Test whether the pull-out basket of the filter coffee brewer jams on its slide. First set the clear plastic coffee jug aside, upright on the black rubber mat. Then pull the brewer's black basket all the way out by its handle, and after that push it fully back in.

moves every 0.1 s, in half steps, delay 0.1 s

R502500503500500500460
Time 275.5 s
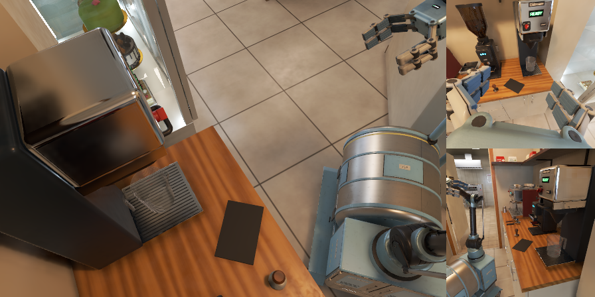C559 R574628384413539468478528593120

R491504501500500500460
R479512498502498499460
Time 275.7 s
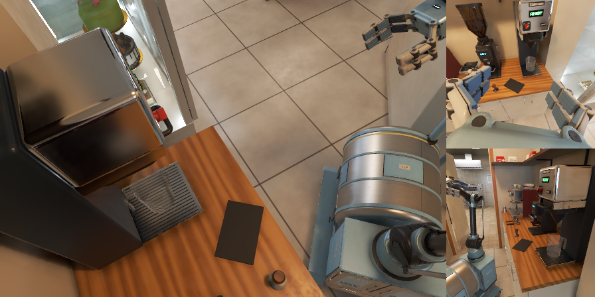C559 R574628384413539468478528594113

R455526493504494499460
R432540488506492498472
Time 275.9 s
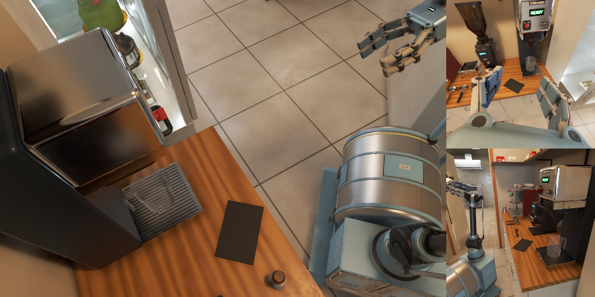C559 R571630383414539468478528594074

R412552485507490500500
R405558485509490499500
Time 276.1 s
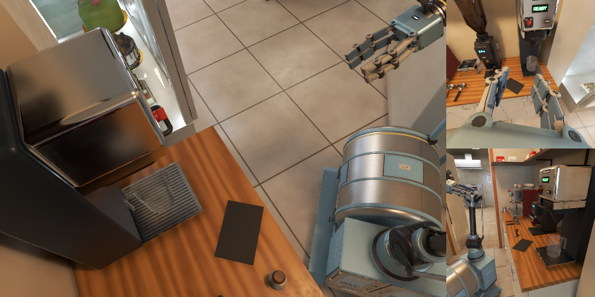C559 R563634382415541466475526593056

R405560488509488499500
R405562488509488499500
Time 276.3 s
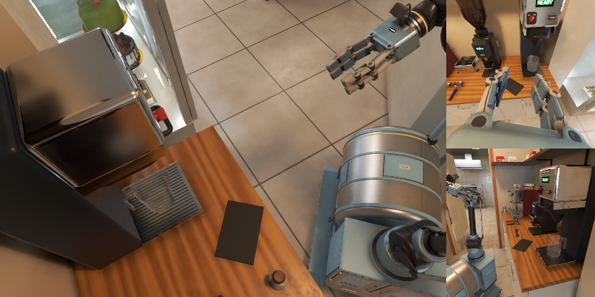C559 R551642379417542463470522593056

R403564489509490499500
R403564489510490497500
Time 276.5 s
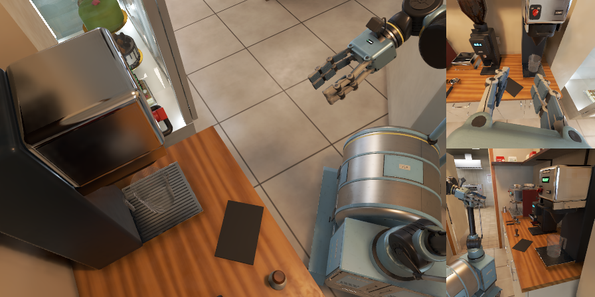C559 R541648378419544461466520592056

R404564491510490497500
R404564491509490499500
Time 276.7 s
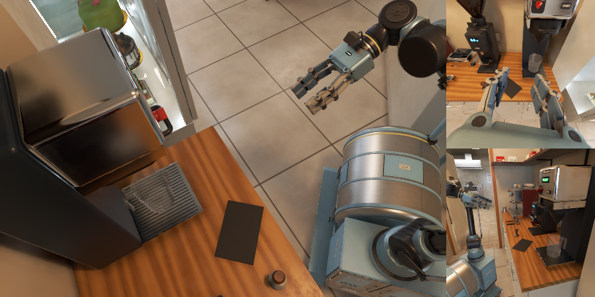C559 R534653377421546460464517592056

R404564491509490499500
R404564491508488497500
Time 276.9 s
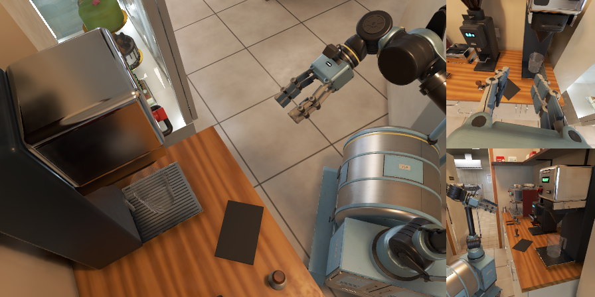C559 R524660375422547458460515591056

R403564489508488497500
R400564489509490499500
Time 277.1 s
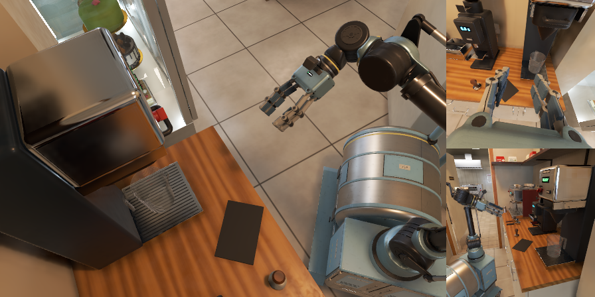C559 R512668373425550456456513589056

R400564489509490499500
R403562489509490499500
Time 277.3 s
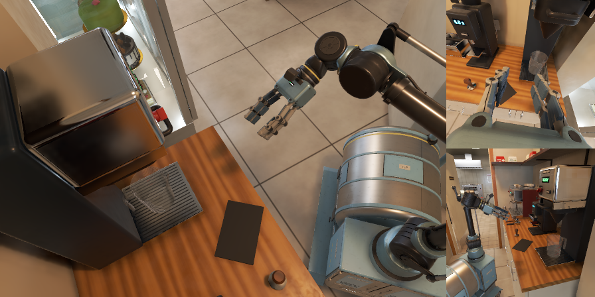C559 R504673372427551455453510588056

R402560487509488499500
R401558486510488497500
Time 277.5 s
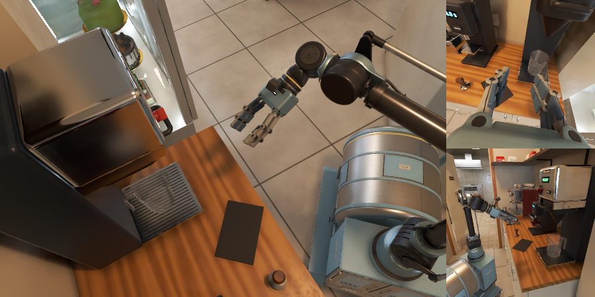C559 R492681370429553453449508586056

R397558484510488497500
R397554481510488497500
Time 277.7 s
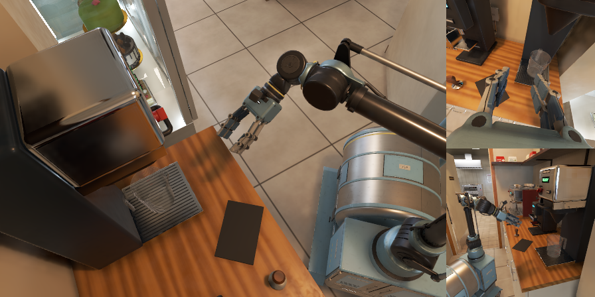C559 R481687368432556452445505584056

R396552479509488499500
R397550478509490499500
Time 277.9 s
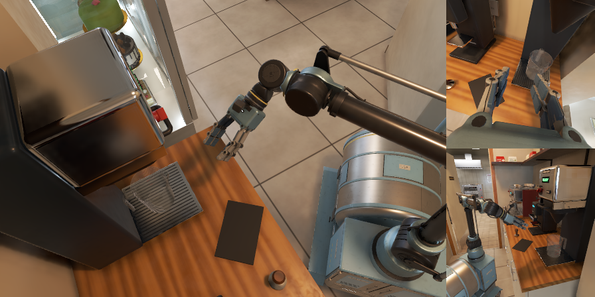C559 R473691366434557451443503582056

R395546475509490499500
R394542471509488499500
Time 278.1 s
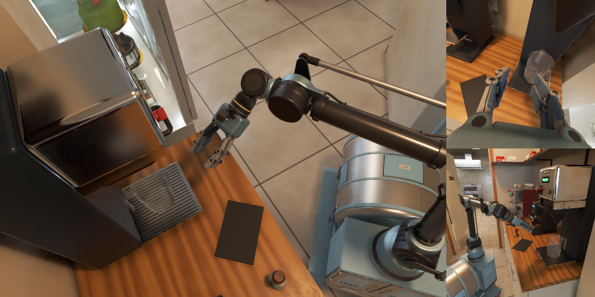C559 R461697362437559451439501579056

R396538469508488497500
R400534469509488499500
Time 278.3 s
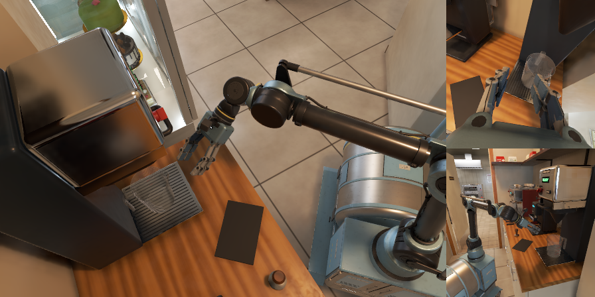C559 R452700359439561450436499577056

R416524472507492500500
R440516479504494499500
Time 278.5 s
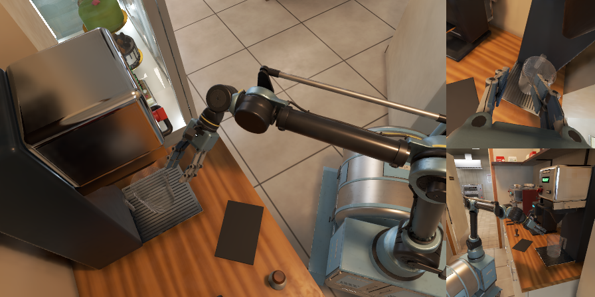C559 R443704356441563449433498574056

R469506491
R486502498502498499500
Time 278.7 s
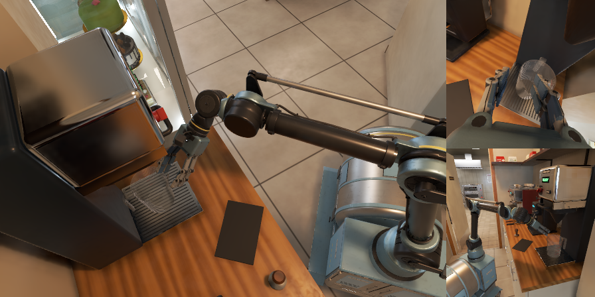C559 R437706354443564449432497573056

hold
hold
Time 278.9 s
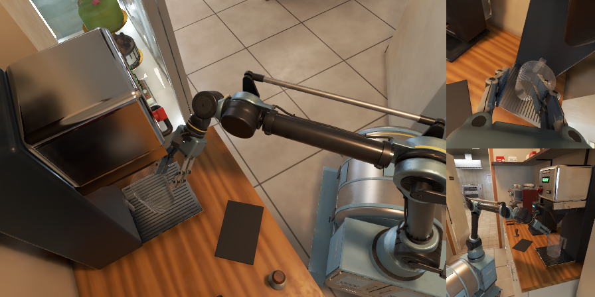C559 R436705353443565449431497573056

hold
hold
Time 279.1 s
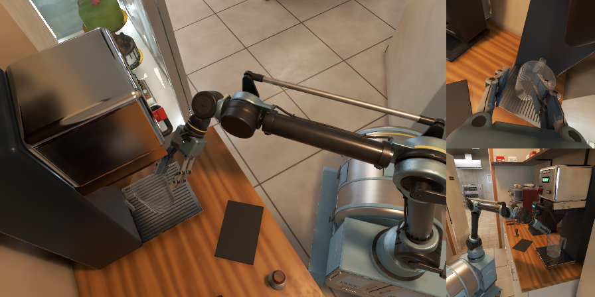C559 R436705353443565449431497573056

hold
R502498506
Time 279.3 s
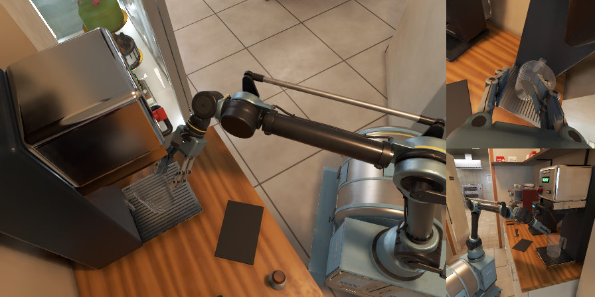C559 R436705354443565449431497573056

hold
hold
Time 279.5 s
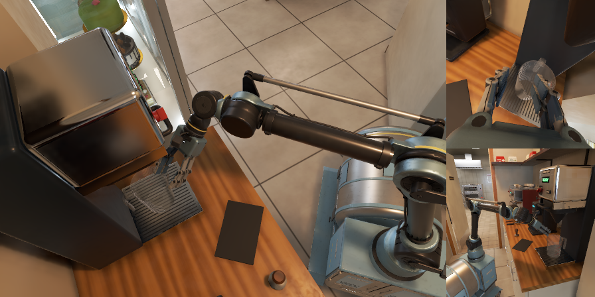C559 R437705354443565449431497573056

hold
R493506498
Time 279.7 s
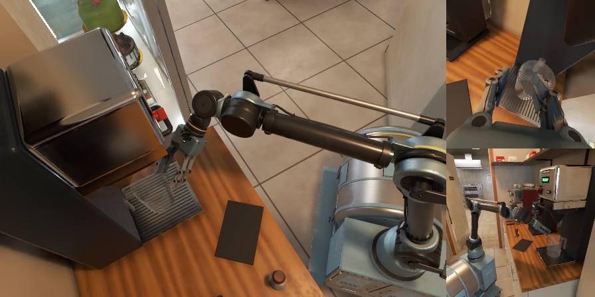C559 R437705354443565449431497573056

R486516491
R474530482
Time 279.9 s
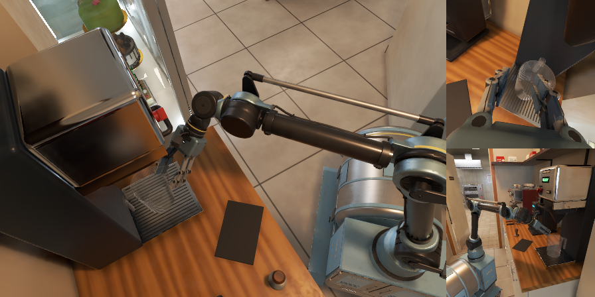C559 R436706353443565449431497573056

R465540476
R458548469
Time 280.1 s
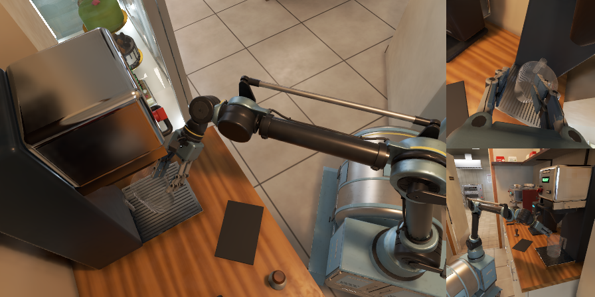C559 R432711350443564449431497573056

R458548469
R464542474
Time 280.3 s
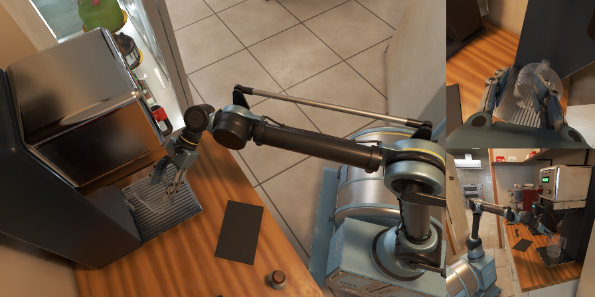C559 R428715348443564449431497573056

R473532480
R482522486
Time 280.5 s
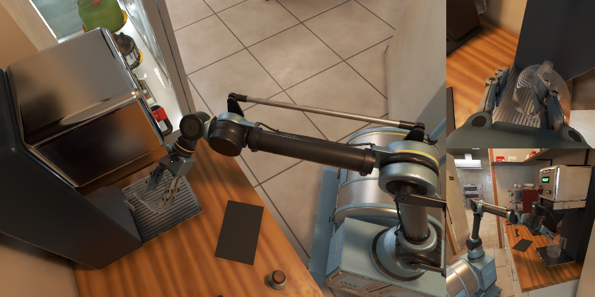C559 R425719345443565449431497573056

R490512493
R496504498
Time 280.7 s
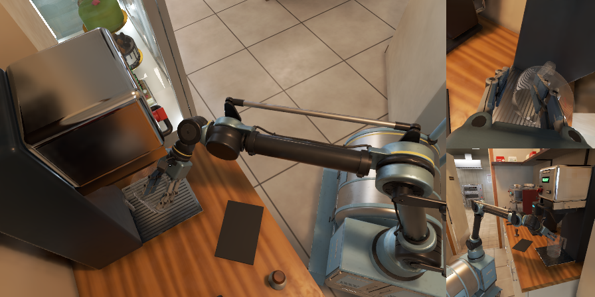C559 R423721343443565449431497573056

hold
R501498502498500501460
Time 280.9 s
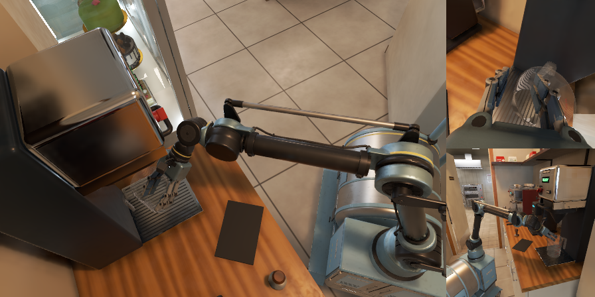C559 R423721343443565449431497573056

R501498502498500501460
R501500502500500500460
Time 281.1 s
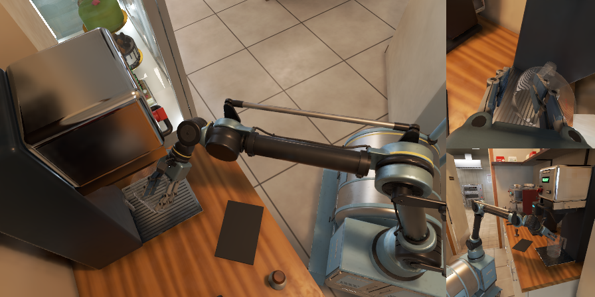C559 R423721343443564449432497573034

R500500503500500500465
hold
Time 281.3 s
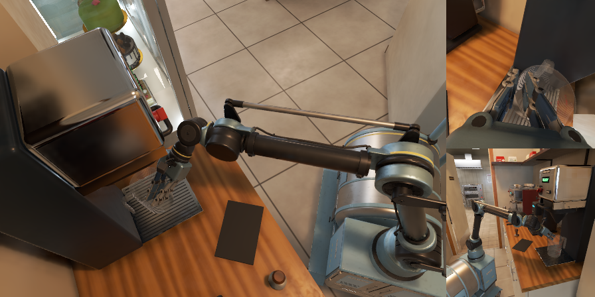C559 R423721343443564449432497573016

R501498504500500500500
R502498503
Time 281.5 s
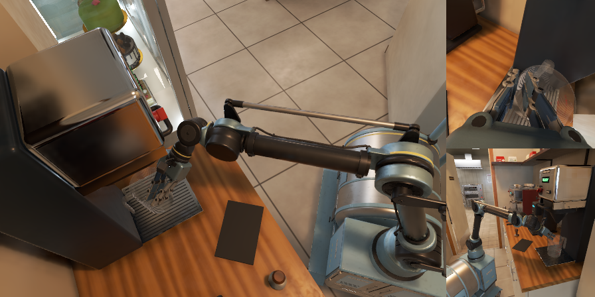C559 R423721343443564449432497573015

R505490504
R508480504
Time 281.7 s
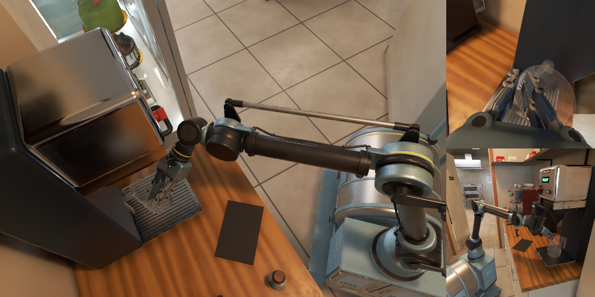C559 R423721343443564449431497573015

R510472507
R511474509
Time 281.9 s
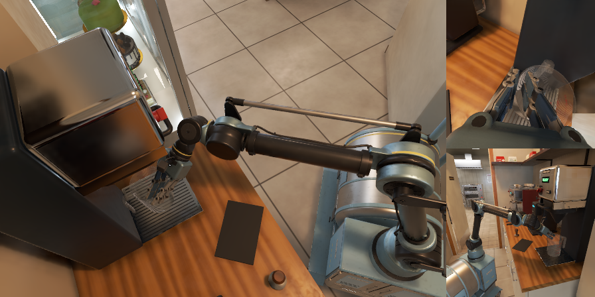C559 R424718343443564449431497573015

R509482509
hold
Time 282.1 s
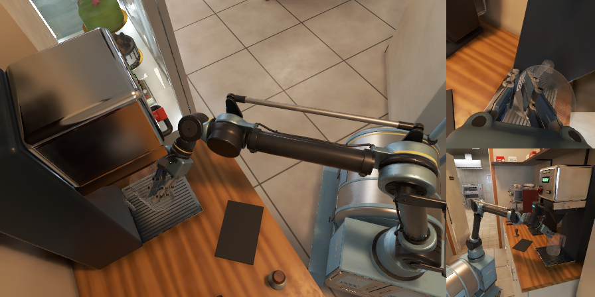C559 R425717344443564449431497573015

hold
hold
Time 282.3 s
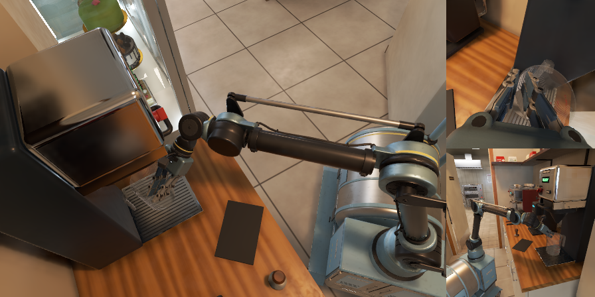C559 R425716344443564449431497573015

R515498494501504502500
R532496486501508502500
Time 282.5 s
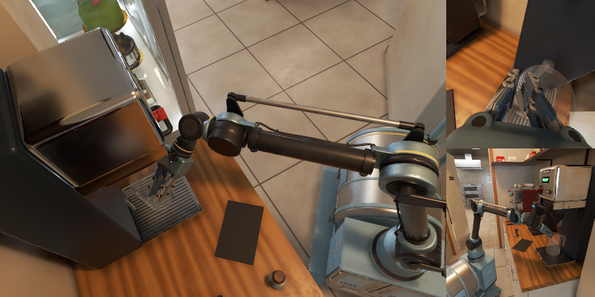C559 R425716344443564449432497573015

R560490471500514500500
R581488461500518500500
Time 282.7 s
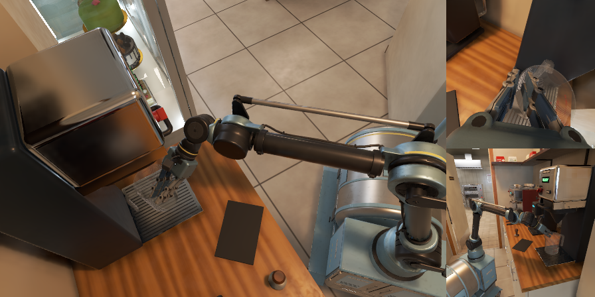C559 R431716341440564452435497576015

R598486448500522500500
R603488447500524500500
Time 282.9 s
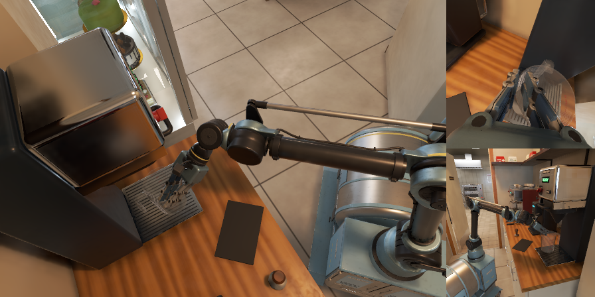C559 R438715338437564455440496580015

R606488448500524500500
R604492449500524500500
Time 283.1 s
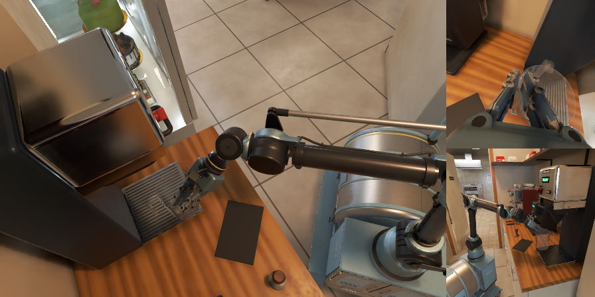C559 R448714332433564461447496585015

R604500449500524500500
R604508449500524500500
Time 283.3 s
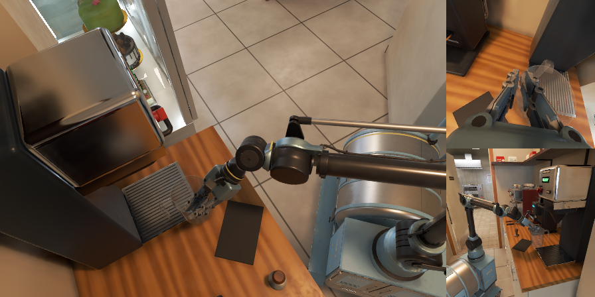C559 R461713325430564469457496590015

R603520452500524500500
R599530455499524498500
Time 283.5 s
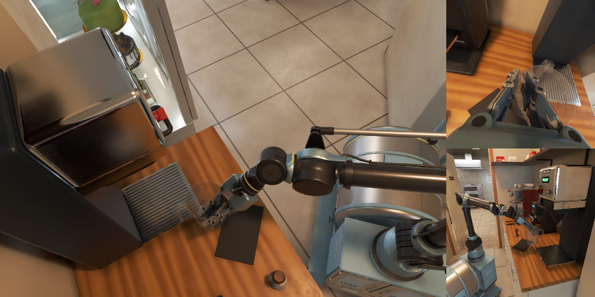C559 R472715320427564475465496593015

R585540460499520498500
R569544469502516499500
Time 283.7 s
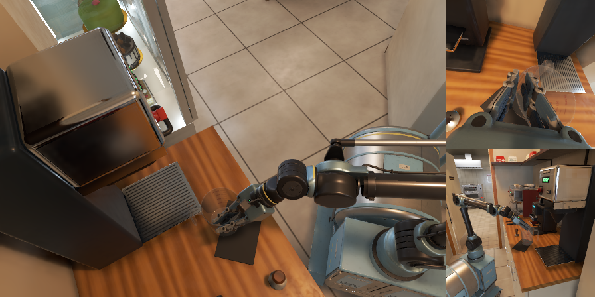C559 R479718317426564479471497596015

R544542483502510499500
R522536494500506500500
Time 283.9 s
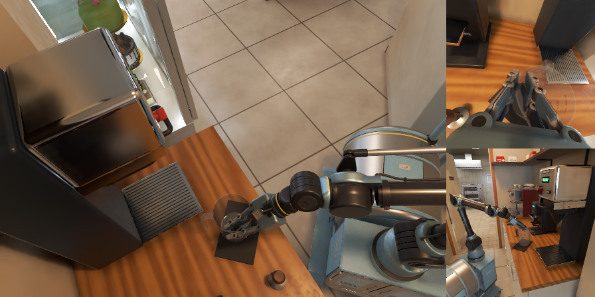C559 R485723314425564484476496597015

R506526501499502498500
R502516503
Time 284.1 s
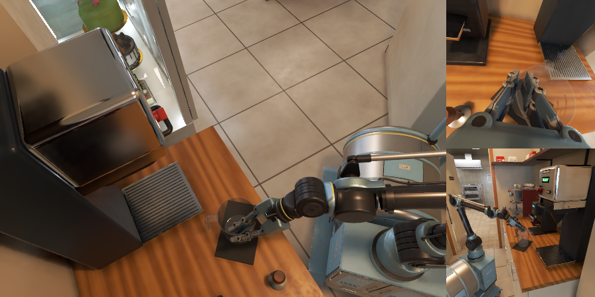C559 R487726313424564485477496597015

hold
R501506504
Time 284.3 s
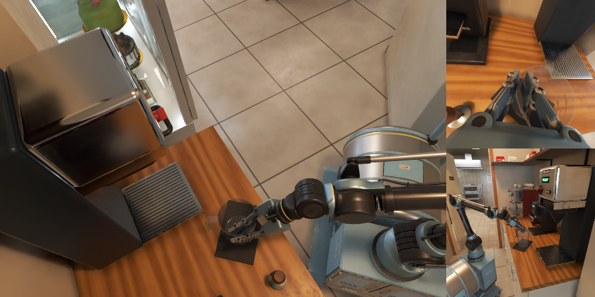C559 R487727313424564485477496597015

hold
hold
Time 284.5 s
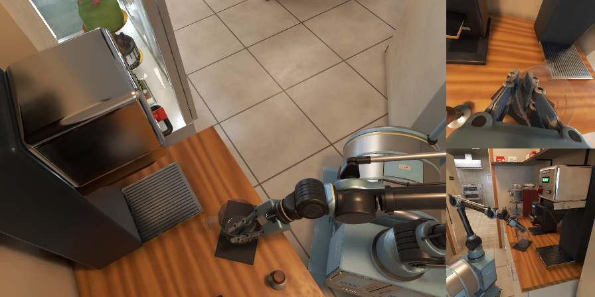C559 R487727313424564485477496597015

R501506504499500498534
hold
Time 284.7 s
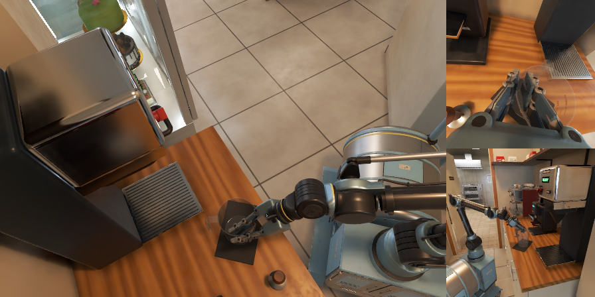C559 R487727313424564485477496597018

hold
R501500504
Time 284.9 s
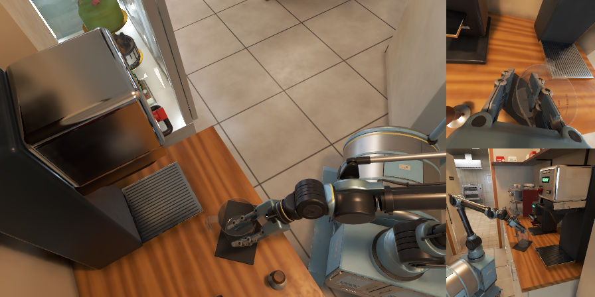C559 R487728313425564485477497597050

hold
hold
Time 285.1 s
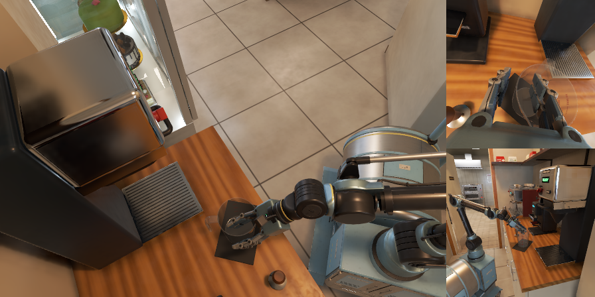C559 R487728313425564485477497597050

hold
hold
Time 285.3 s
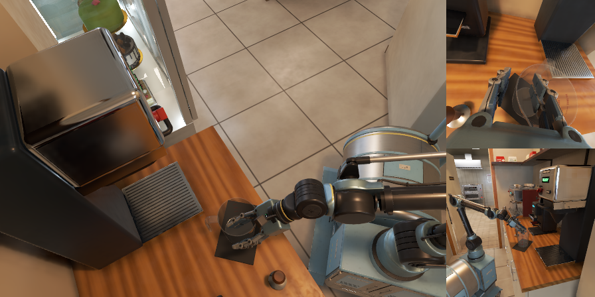C559 R487728313425564485477497597050

R509486506
R518470507
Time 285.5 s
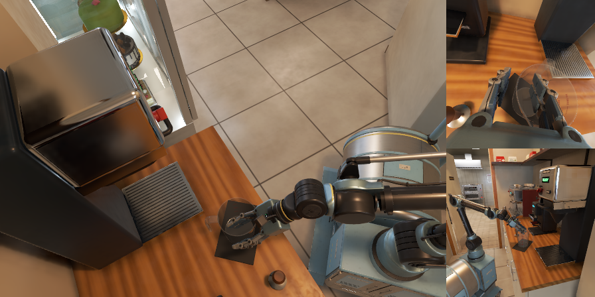C559 R487728313425564485477497597050

R531448512
R538432515503496500500
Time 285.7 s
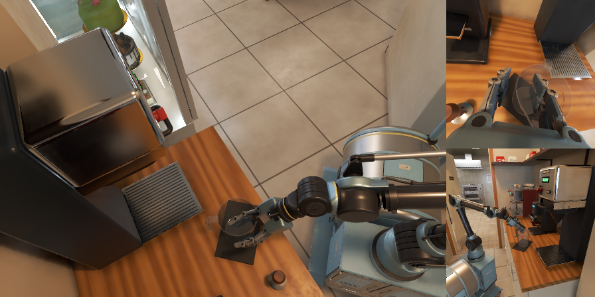C559 R489724313425564485477497597050

R534424522508490501500
R521424529512484503500
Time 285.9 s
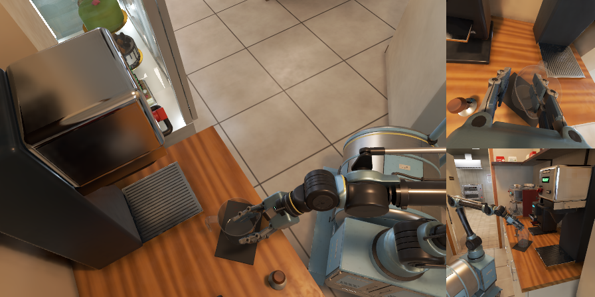C559 R494715315425564484474494596050

R507430540519476506500
R497434544524470505484
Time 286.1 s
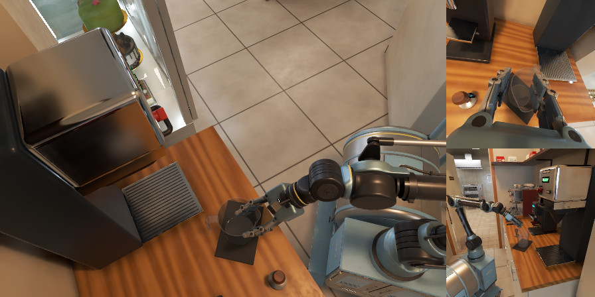C559 R495708318425564482467488594050

R488436551526468506500
R484436553526468506500
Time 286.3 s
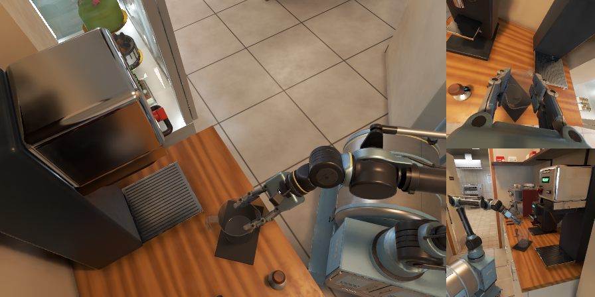C559 R494703322426565480460481590046

R484436556525468507500
R481436559525468507500
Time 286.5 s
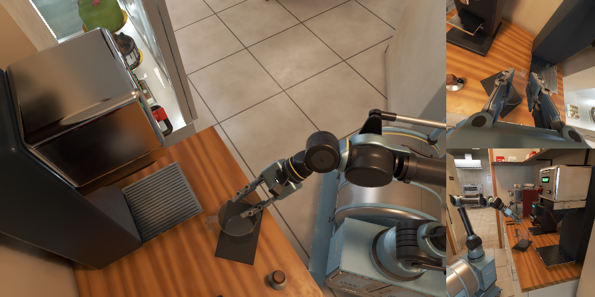C559 R493696327427565478451472582034

R478436561526468506500
R476436562526468506500
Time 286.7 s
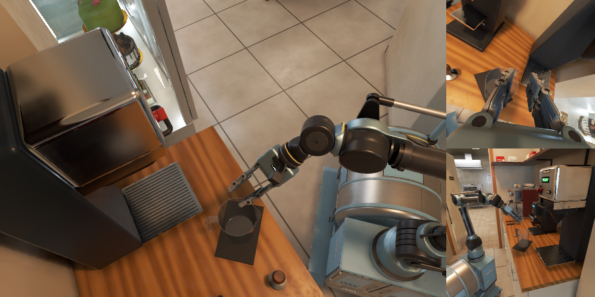C559 R491690333428565476442464574034

R476436562526470506500
R473436562526470508500
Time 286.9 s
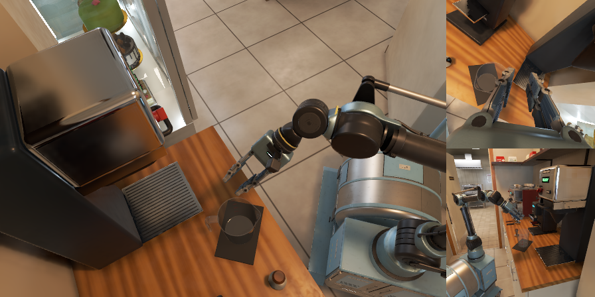C559 R488683339430567474435457563034

R469438562526468508500
R467440564526468506500
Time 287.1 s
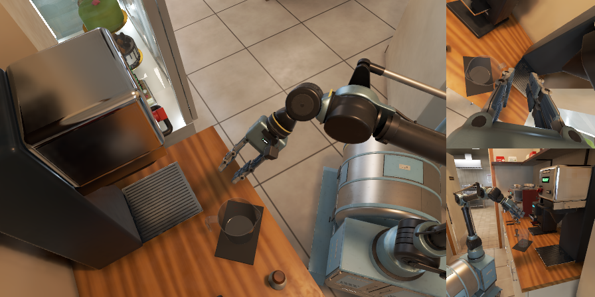C559 R486677344431567472430450551034

R464440563526468506500
R463440562526468506500
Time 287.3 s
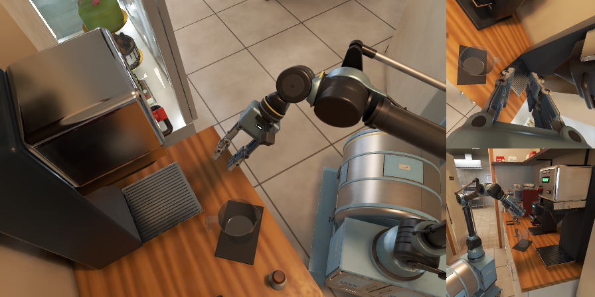C559 R482671351433569471426444538034

R459442559525470507500
R458444558525470507500
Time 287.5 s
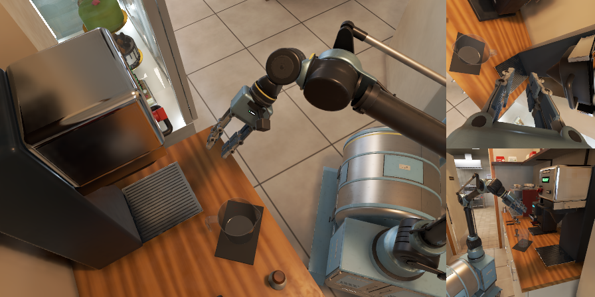C559 R477664358436570470423439521034

R456446555525468507500
R453448554526468506500
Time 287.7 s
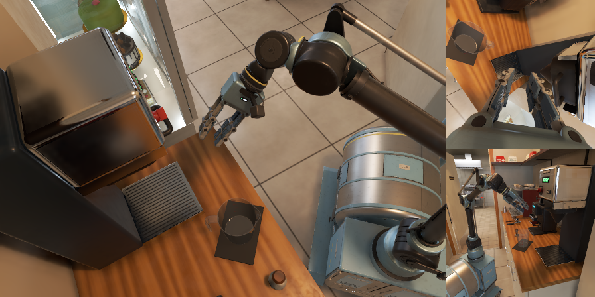C559 R473658363438572469423436507034

R448450551528468507500
R445452547526470508500
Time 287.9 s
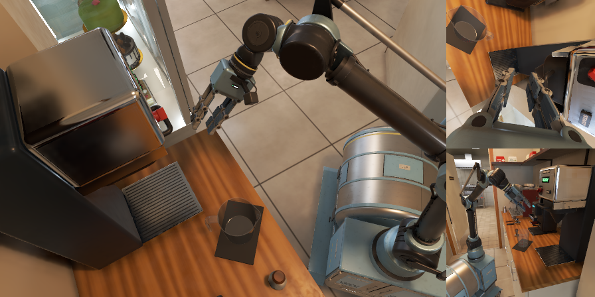C559 R470654367440573469424435496034

R447456543525470507500
R450462537522472506500
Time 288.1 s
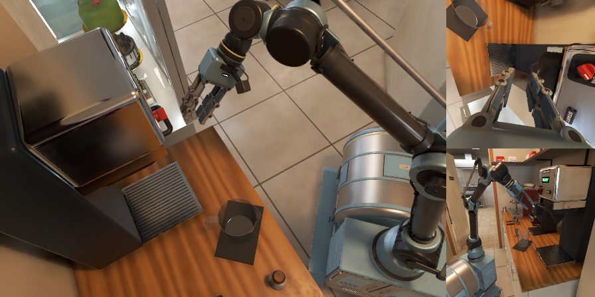C559 R464650371441575469427435482034

R458472528516478505500
R470482517511486505500
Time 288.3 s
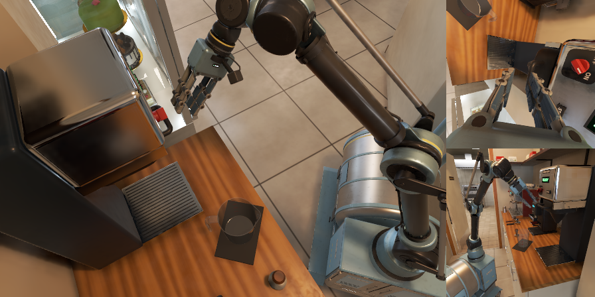C559 R460646374443576469430435469034

R484490509507494502500
hold
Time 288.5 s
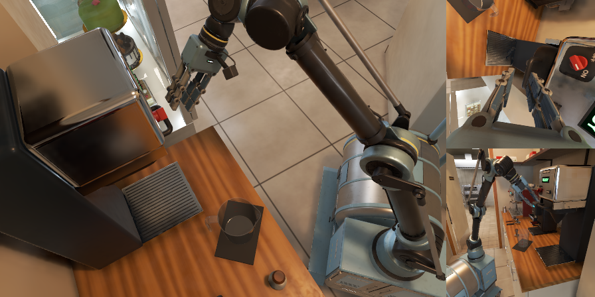C559 R457645376443577470432436464034

hold
hold
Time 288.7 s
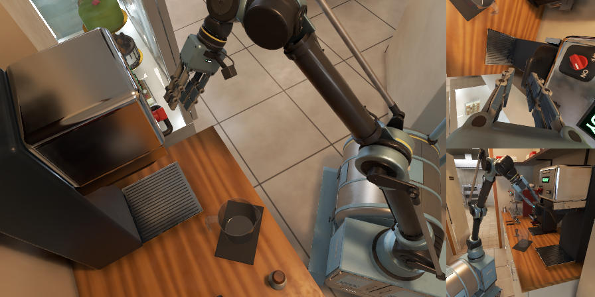C559 R457645376443577470432436464034

hold
hold
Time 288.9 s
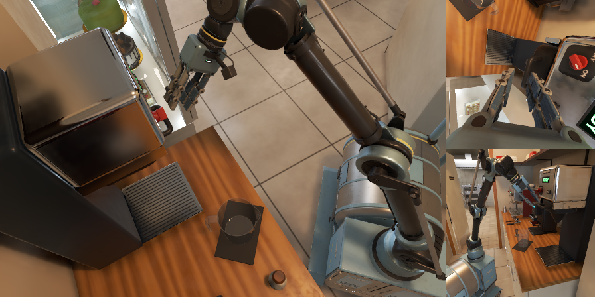C559 R457645376443577470432436464034

R498496504
hold
hold
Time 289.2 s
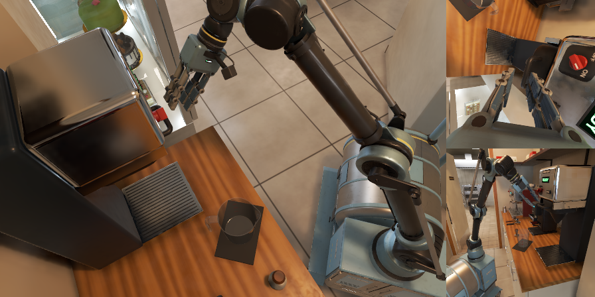C559 R457644376443577470432436464034

hold
R492504499
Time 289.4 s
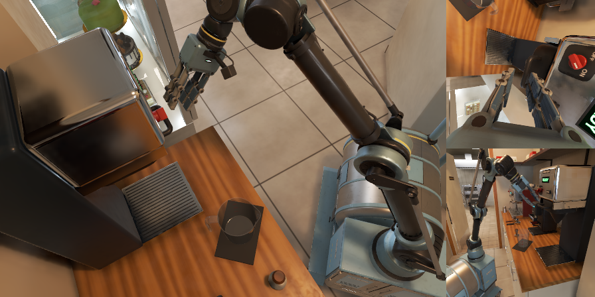C559 R457644376443577470432436464034

R480510493
R464520484
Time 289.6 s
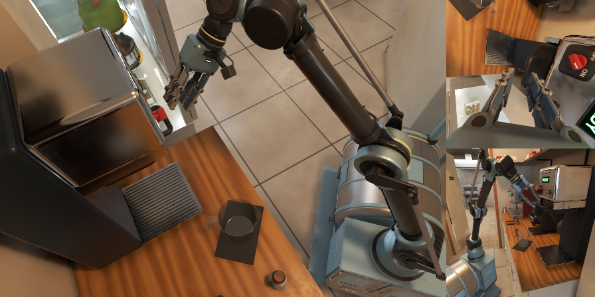C559 R456645375443577470432436464034

R456528480
R456534480
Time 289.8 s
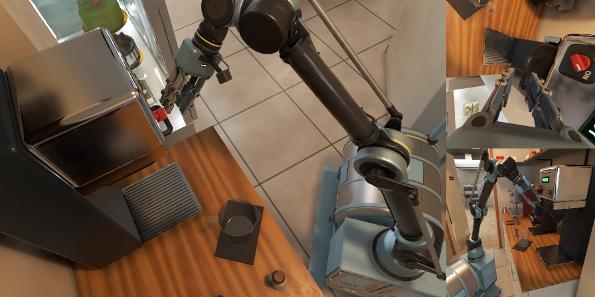C559 R453647374443577470432436464034

R465532483
R477524492
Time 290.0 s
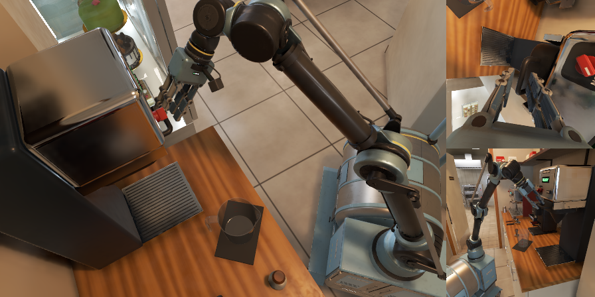C559 R448650371443577470432436464034

R486516495
R493508500
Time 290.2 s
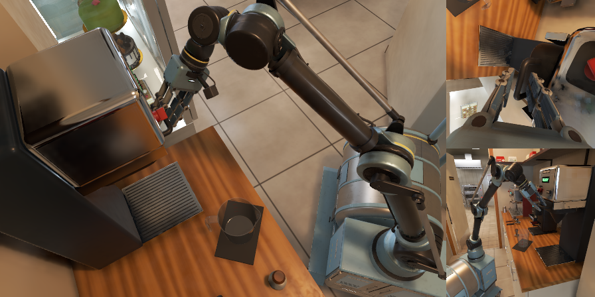C559 R446653370443577470432436464034

hold
hold
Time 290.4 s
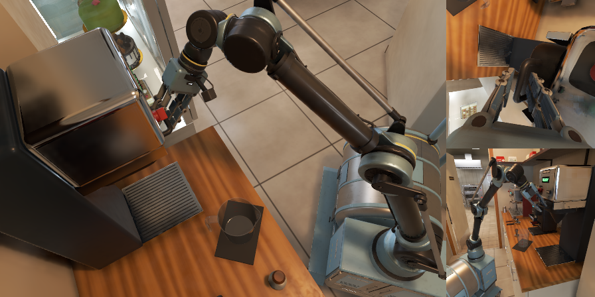C559 R445654369443577470432436464034

R502498503500500500466
hold
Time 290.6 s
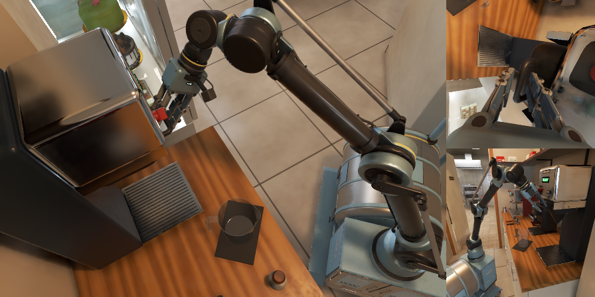C559 R445654369443577470432436464034

hold
hold
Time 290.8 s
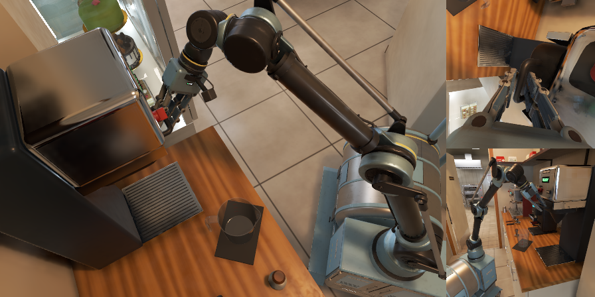C559 R445654369443577470432436464015

hold
hold
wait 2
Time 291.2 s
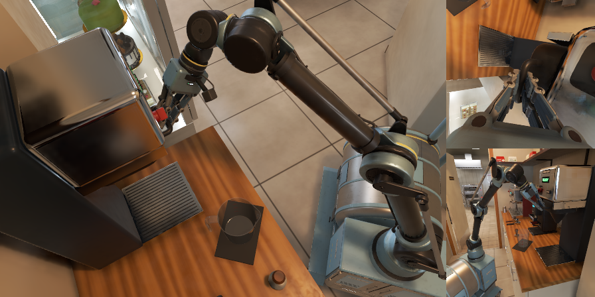C559 R445654369443577470432436464013

R511498509
R527498517
R552498531
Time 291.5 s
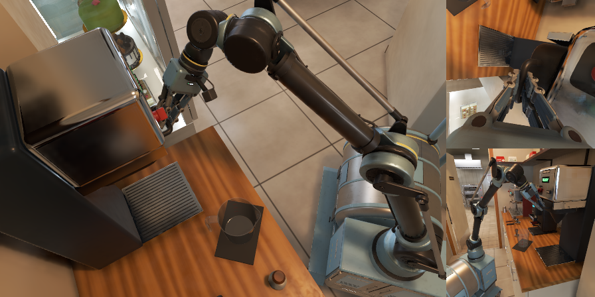C559 R445654369443577470432436464013

R572498541
R590498548
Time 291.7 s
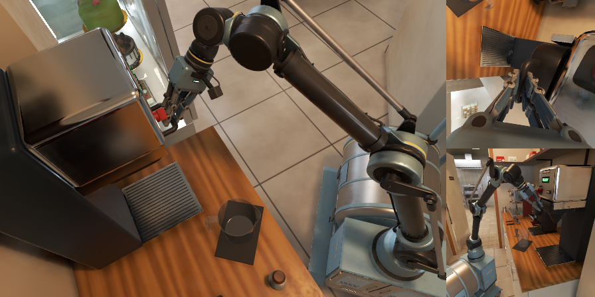C559 R450654372443577470433436464013

R594498550
R595500552
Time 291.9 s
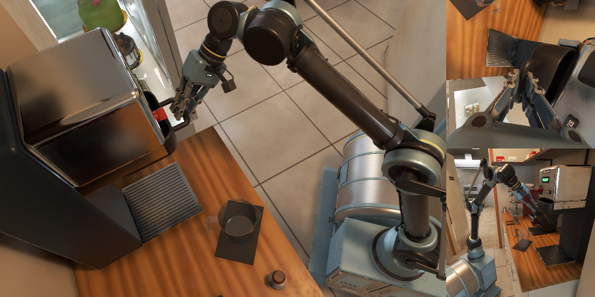C559 R458654376443576470433436464013

R594500550
R590500548
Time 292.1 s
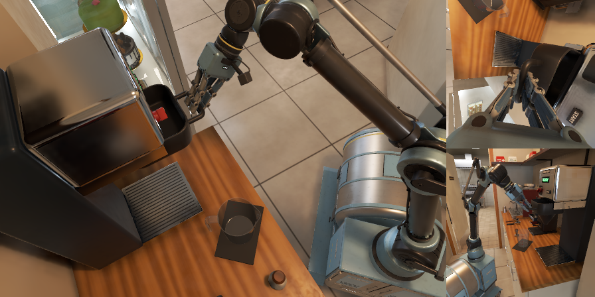C559 R467654381443576470433435464013

R582500544
R567500538
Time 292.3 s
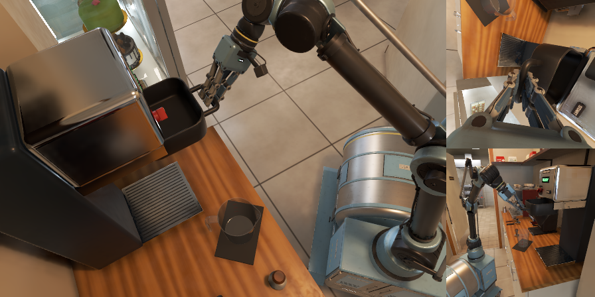C559 R479654387443576470433435464013

R551500529
R533500518
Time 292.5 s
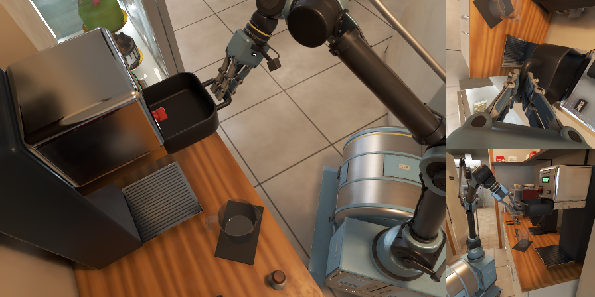C559 R484654390443576470433435464013

R519500513
R510500507
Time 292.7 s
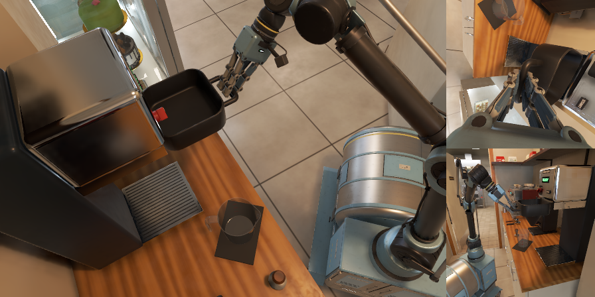C559 R487654392443576470433435464013

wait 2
R498500501
R482500493
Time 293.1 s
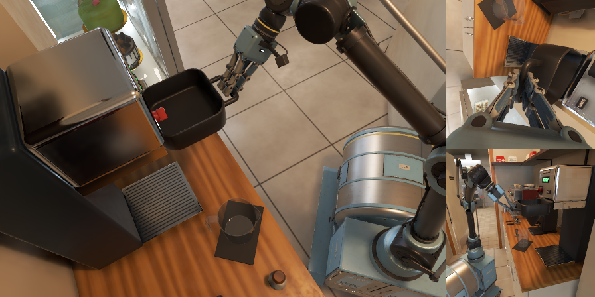C559 R487654392443576470433435464013

R451500477
R424500464
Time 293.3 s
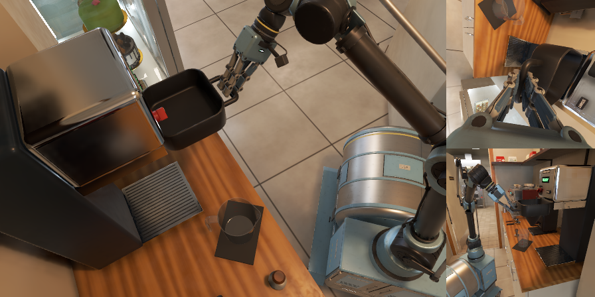C559 R486654391443576470433435464013

R408500456
R404500454
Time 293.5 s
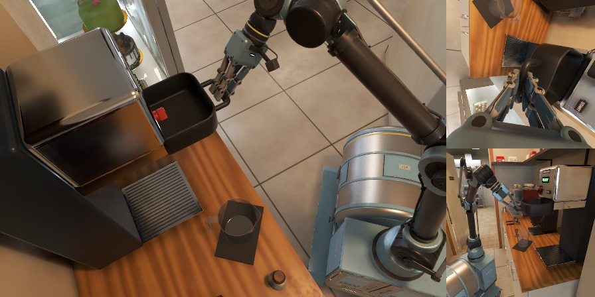C559 R479654387443577470432436464013

R400500451
R401500453
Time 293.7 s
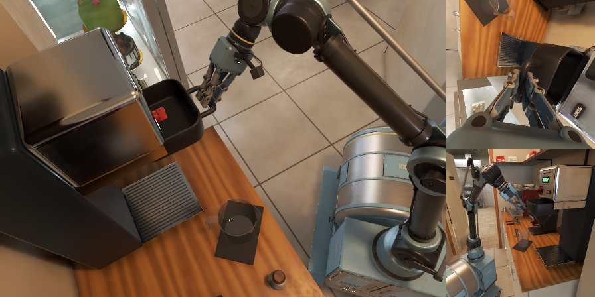C559 R470654383443577470432436464013

R405500455
R413500459
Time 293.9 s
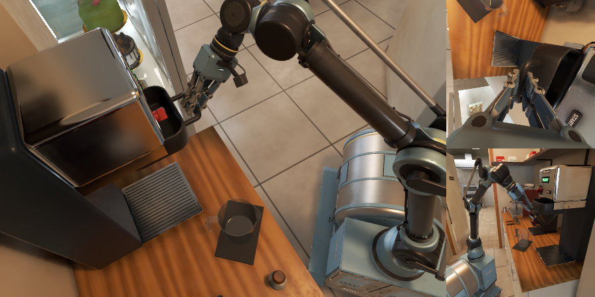C559 R460654377443577471432436464013

R429500467
R448500476
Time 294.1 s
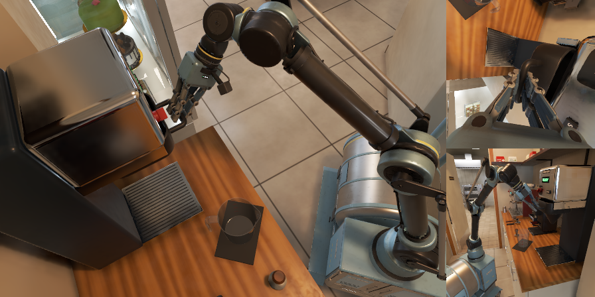C559 R450654372443577471432436464013

R468498486
R480498493
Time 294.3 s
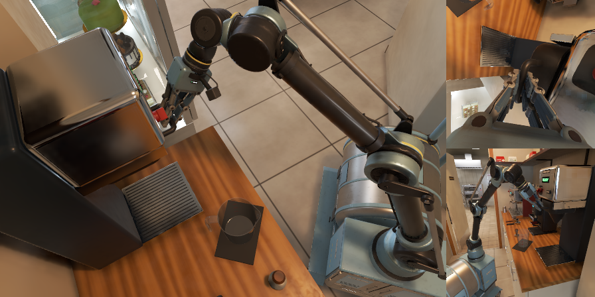C559 R446654370443577471432436464013

R489498498
hold
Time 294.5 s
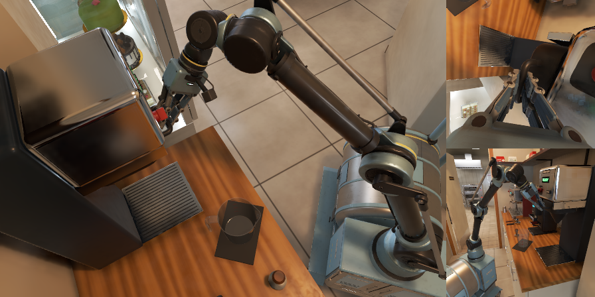C559 R445655369444577471432436463013

hold
R493498500498500501519
R497498502
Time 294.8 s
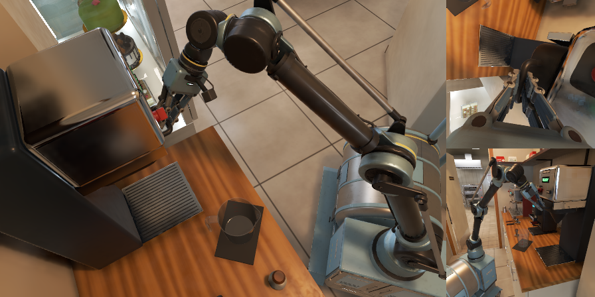C559 R445655369444577471432436463013

hold
R505498506
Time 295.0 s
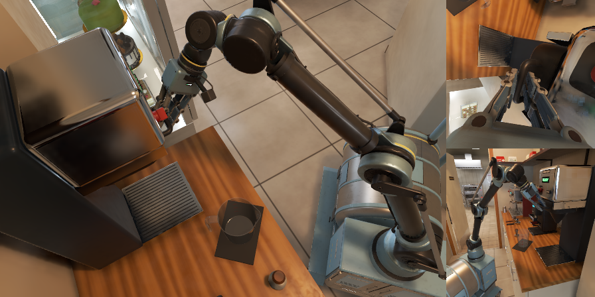C559 R444655369443577470432436464029

R508492507
R518482511
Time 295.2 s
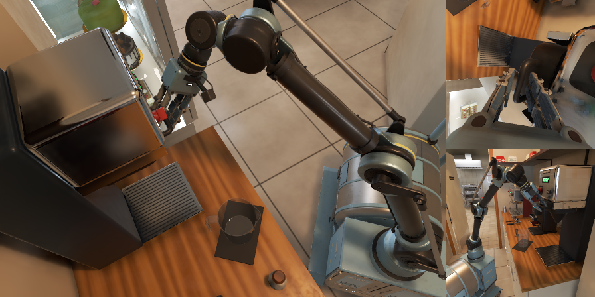C559 R445654369443577470432436464032

R534470520
R550462528498500501540
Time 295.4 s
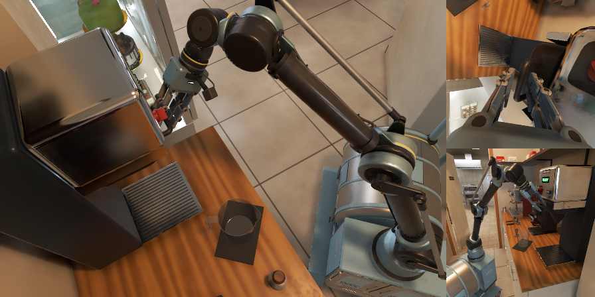C559 R446653370443577470432436464032

R564462537498500501540
R575468542500500500540
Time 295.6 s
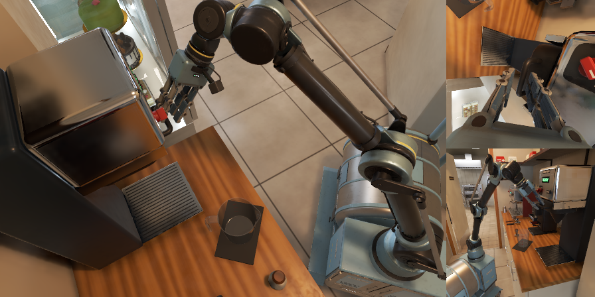C559 R451649372443577470432436464038

R583474546499500498540
R585480545499500498540
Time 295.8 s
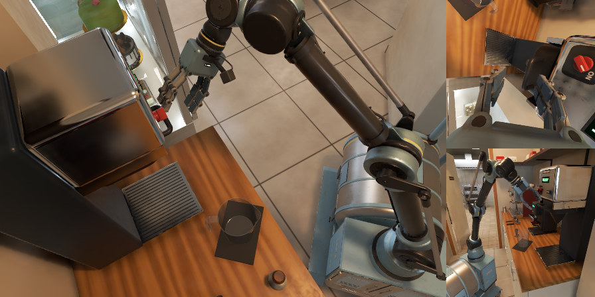C559 R458646376443576470433435464074

R583484546500500500529
R577488541
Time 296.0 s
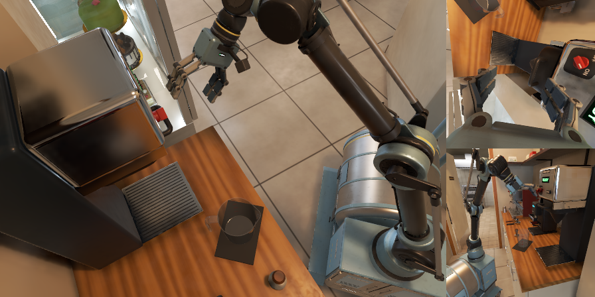C559 R469644382443576469432435464116

R559492534
R539494523
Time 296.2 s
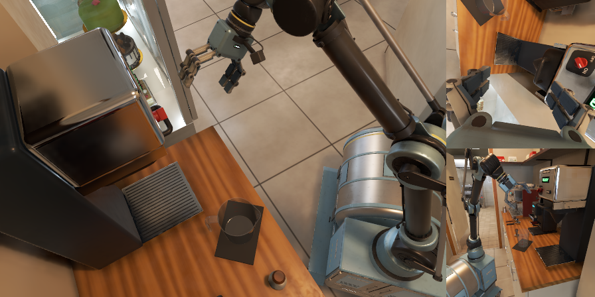C559 R474643385443576470433435464120

R519496513
hold
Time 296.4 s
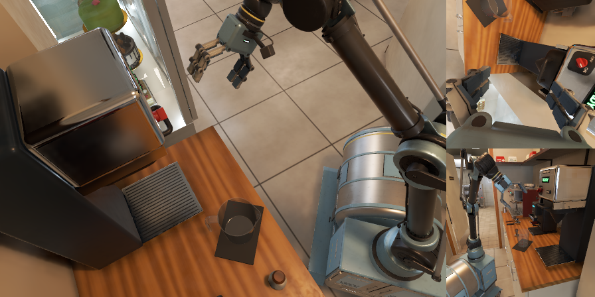C559 R479642387443576470433435464120

hold
hold
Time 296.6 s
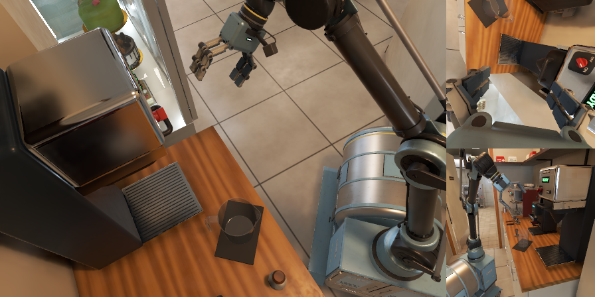C559 R480642388443576470433435464120

hold
hold
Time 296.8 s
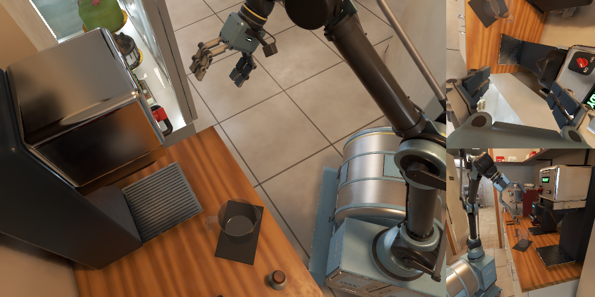C559 R480642388443576470433435464120

hold
hold
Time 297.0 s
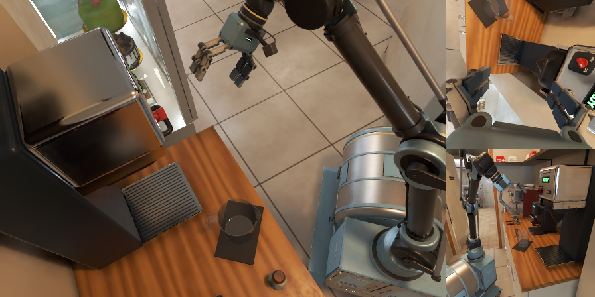C559 R480642388443576470433435464120

hold
hold
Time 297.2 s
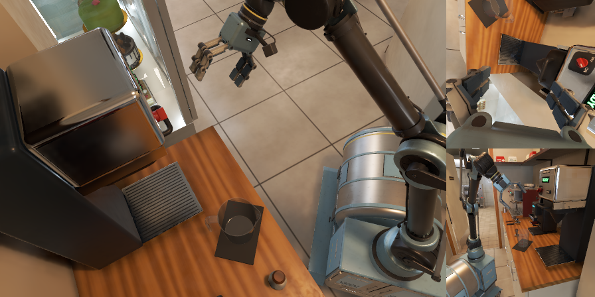C559 R480642388443576470433435464120

hold
hold
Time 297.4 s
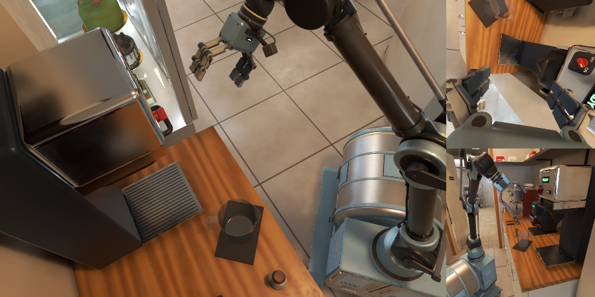C559 R480642388443576470433435464120

done
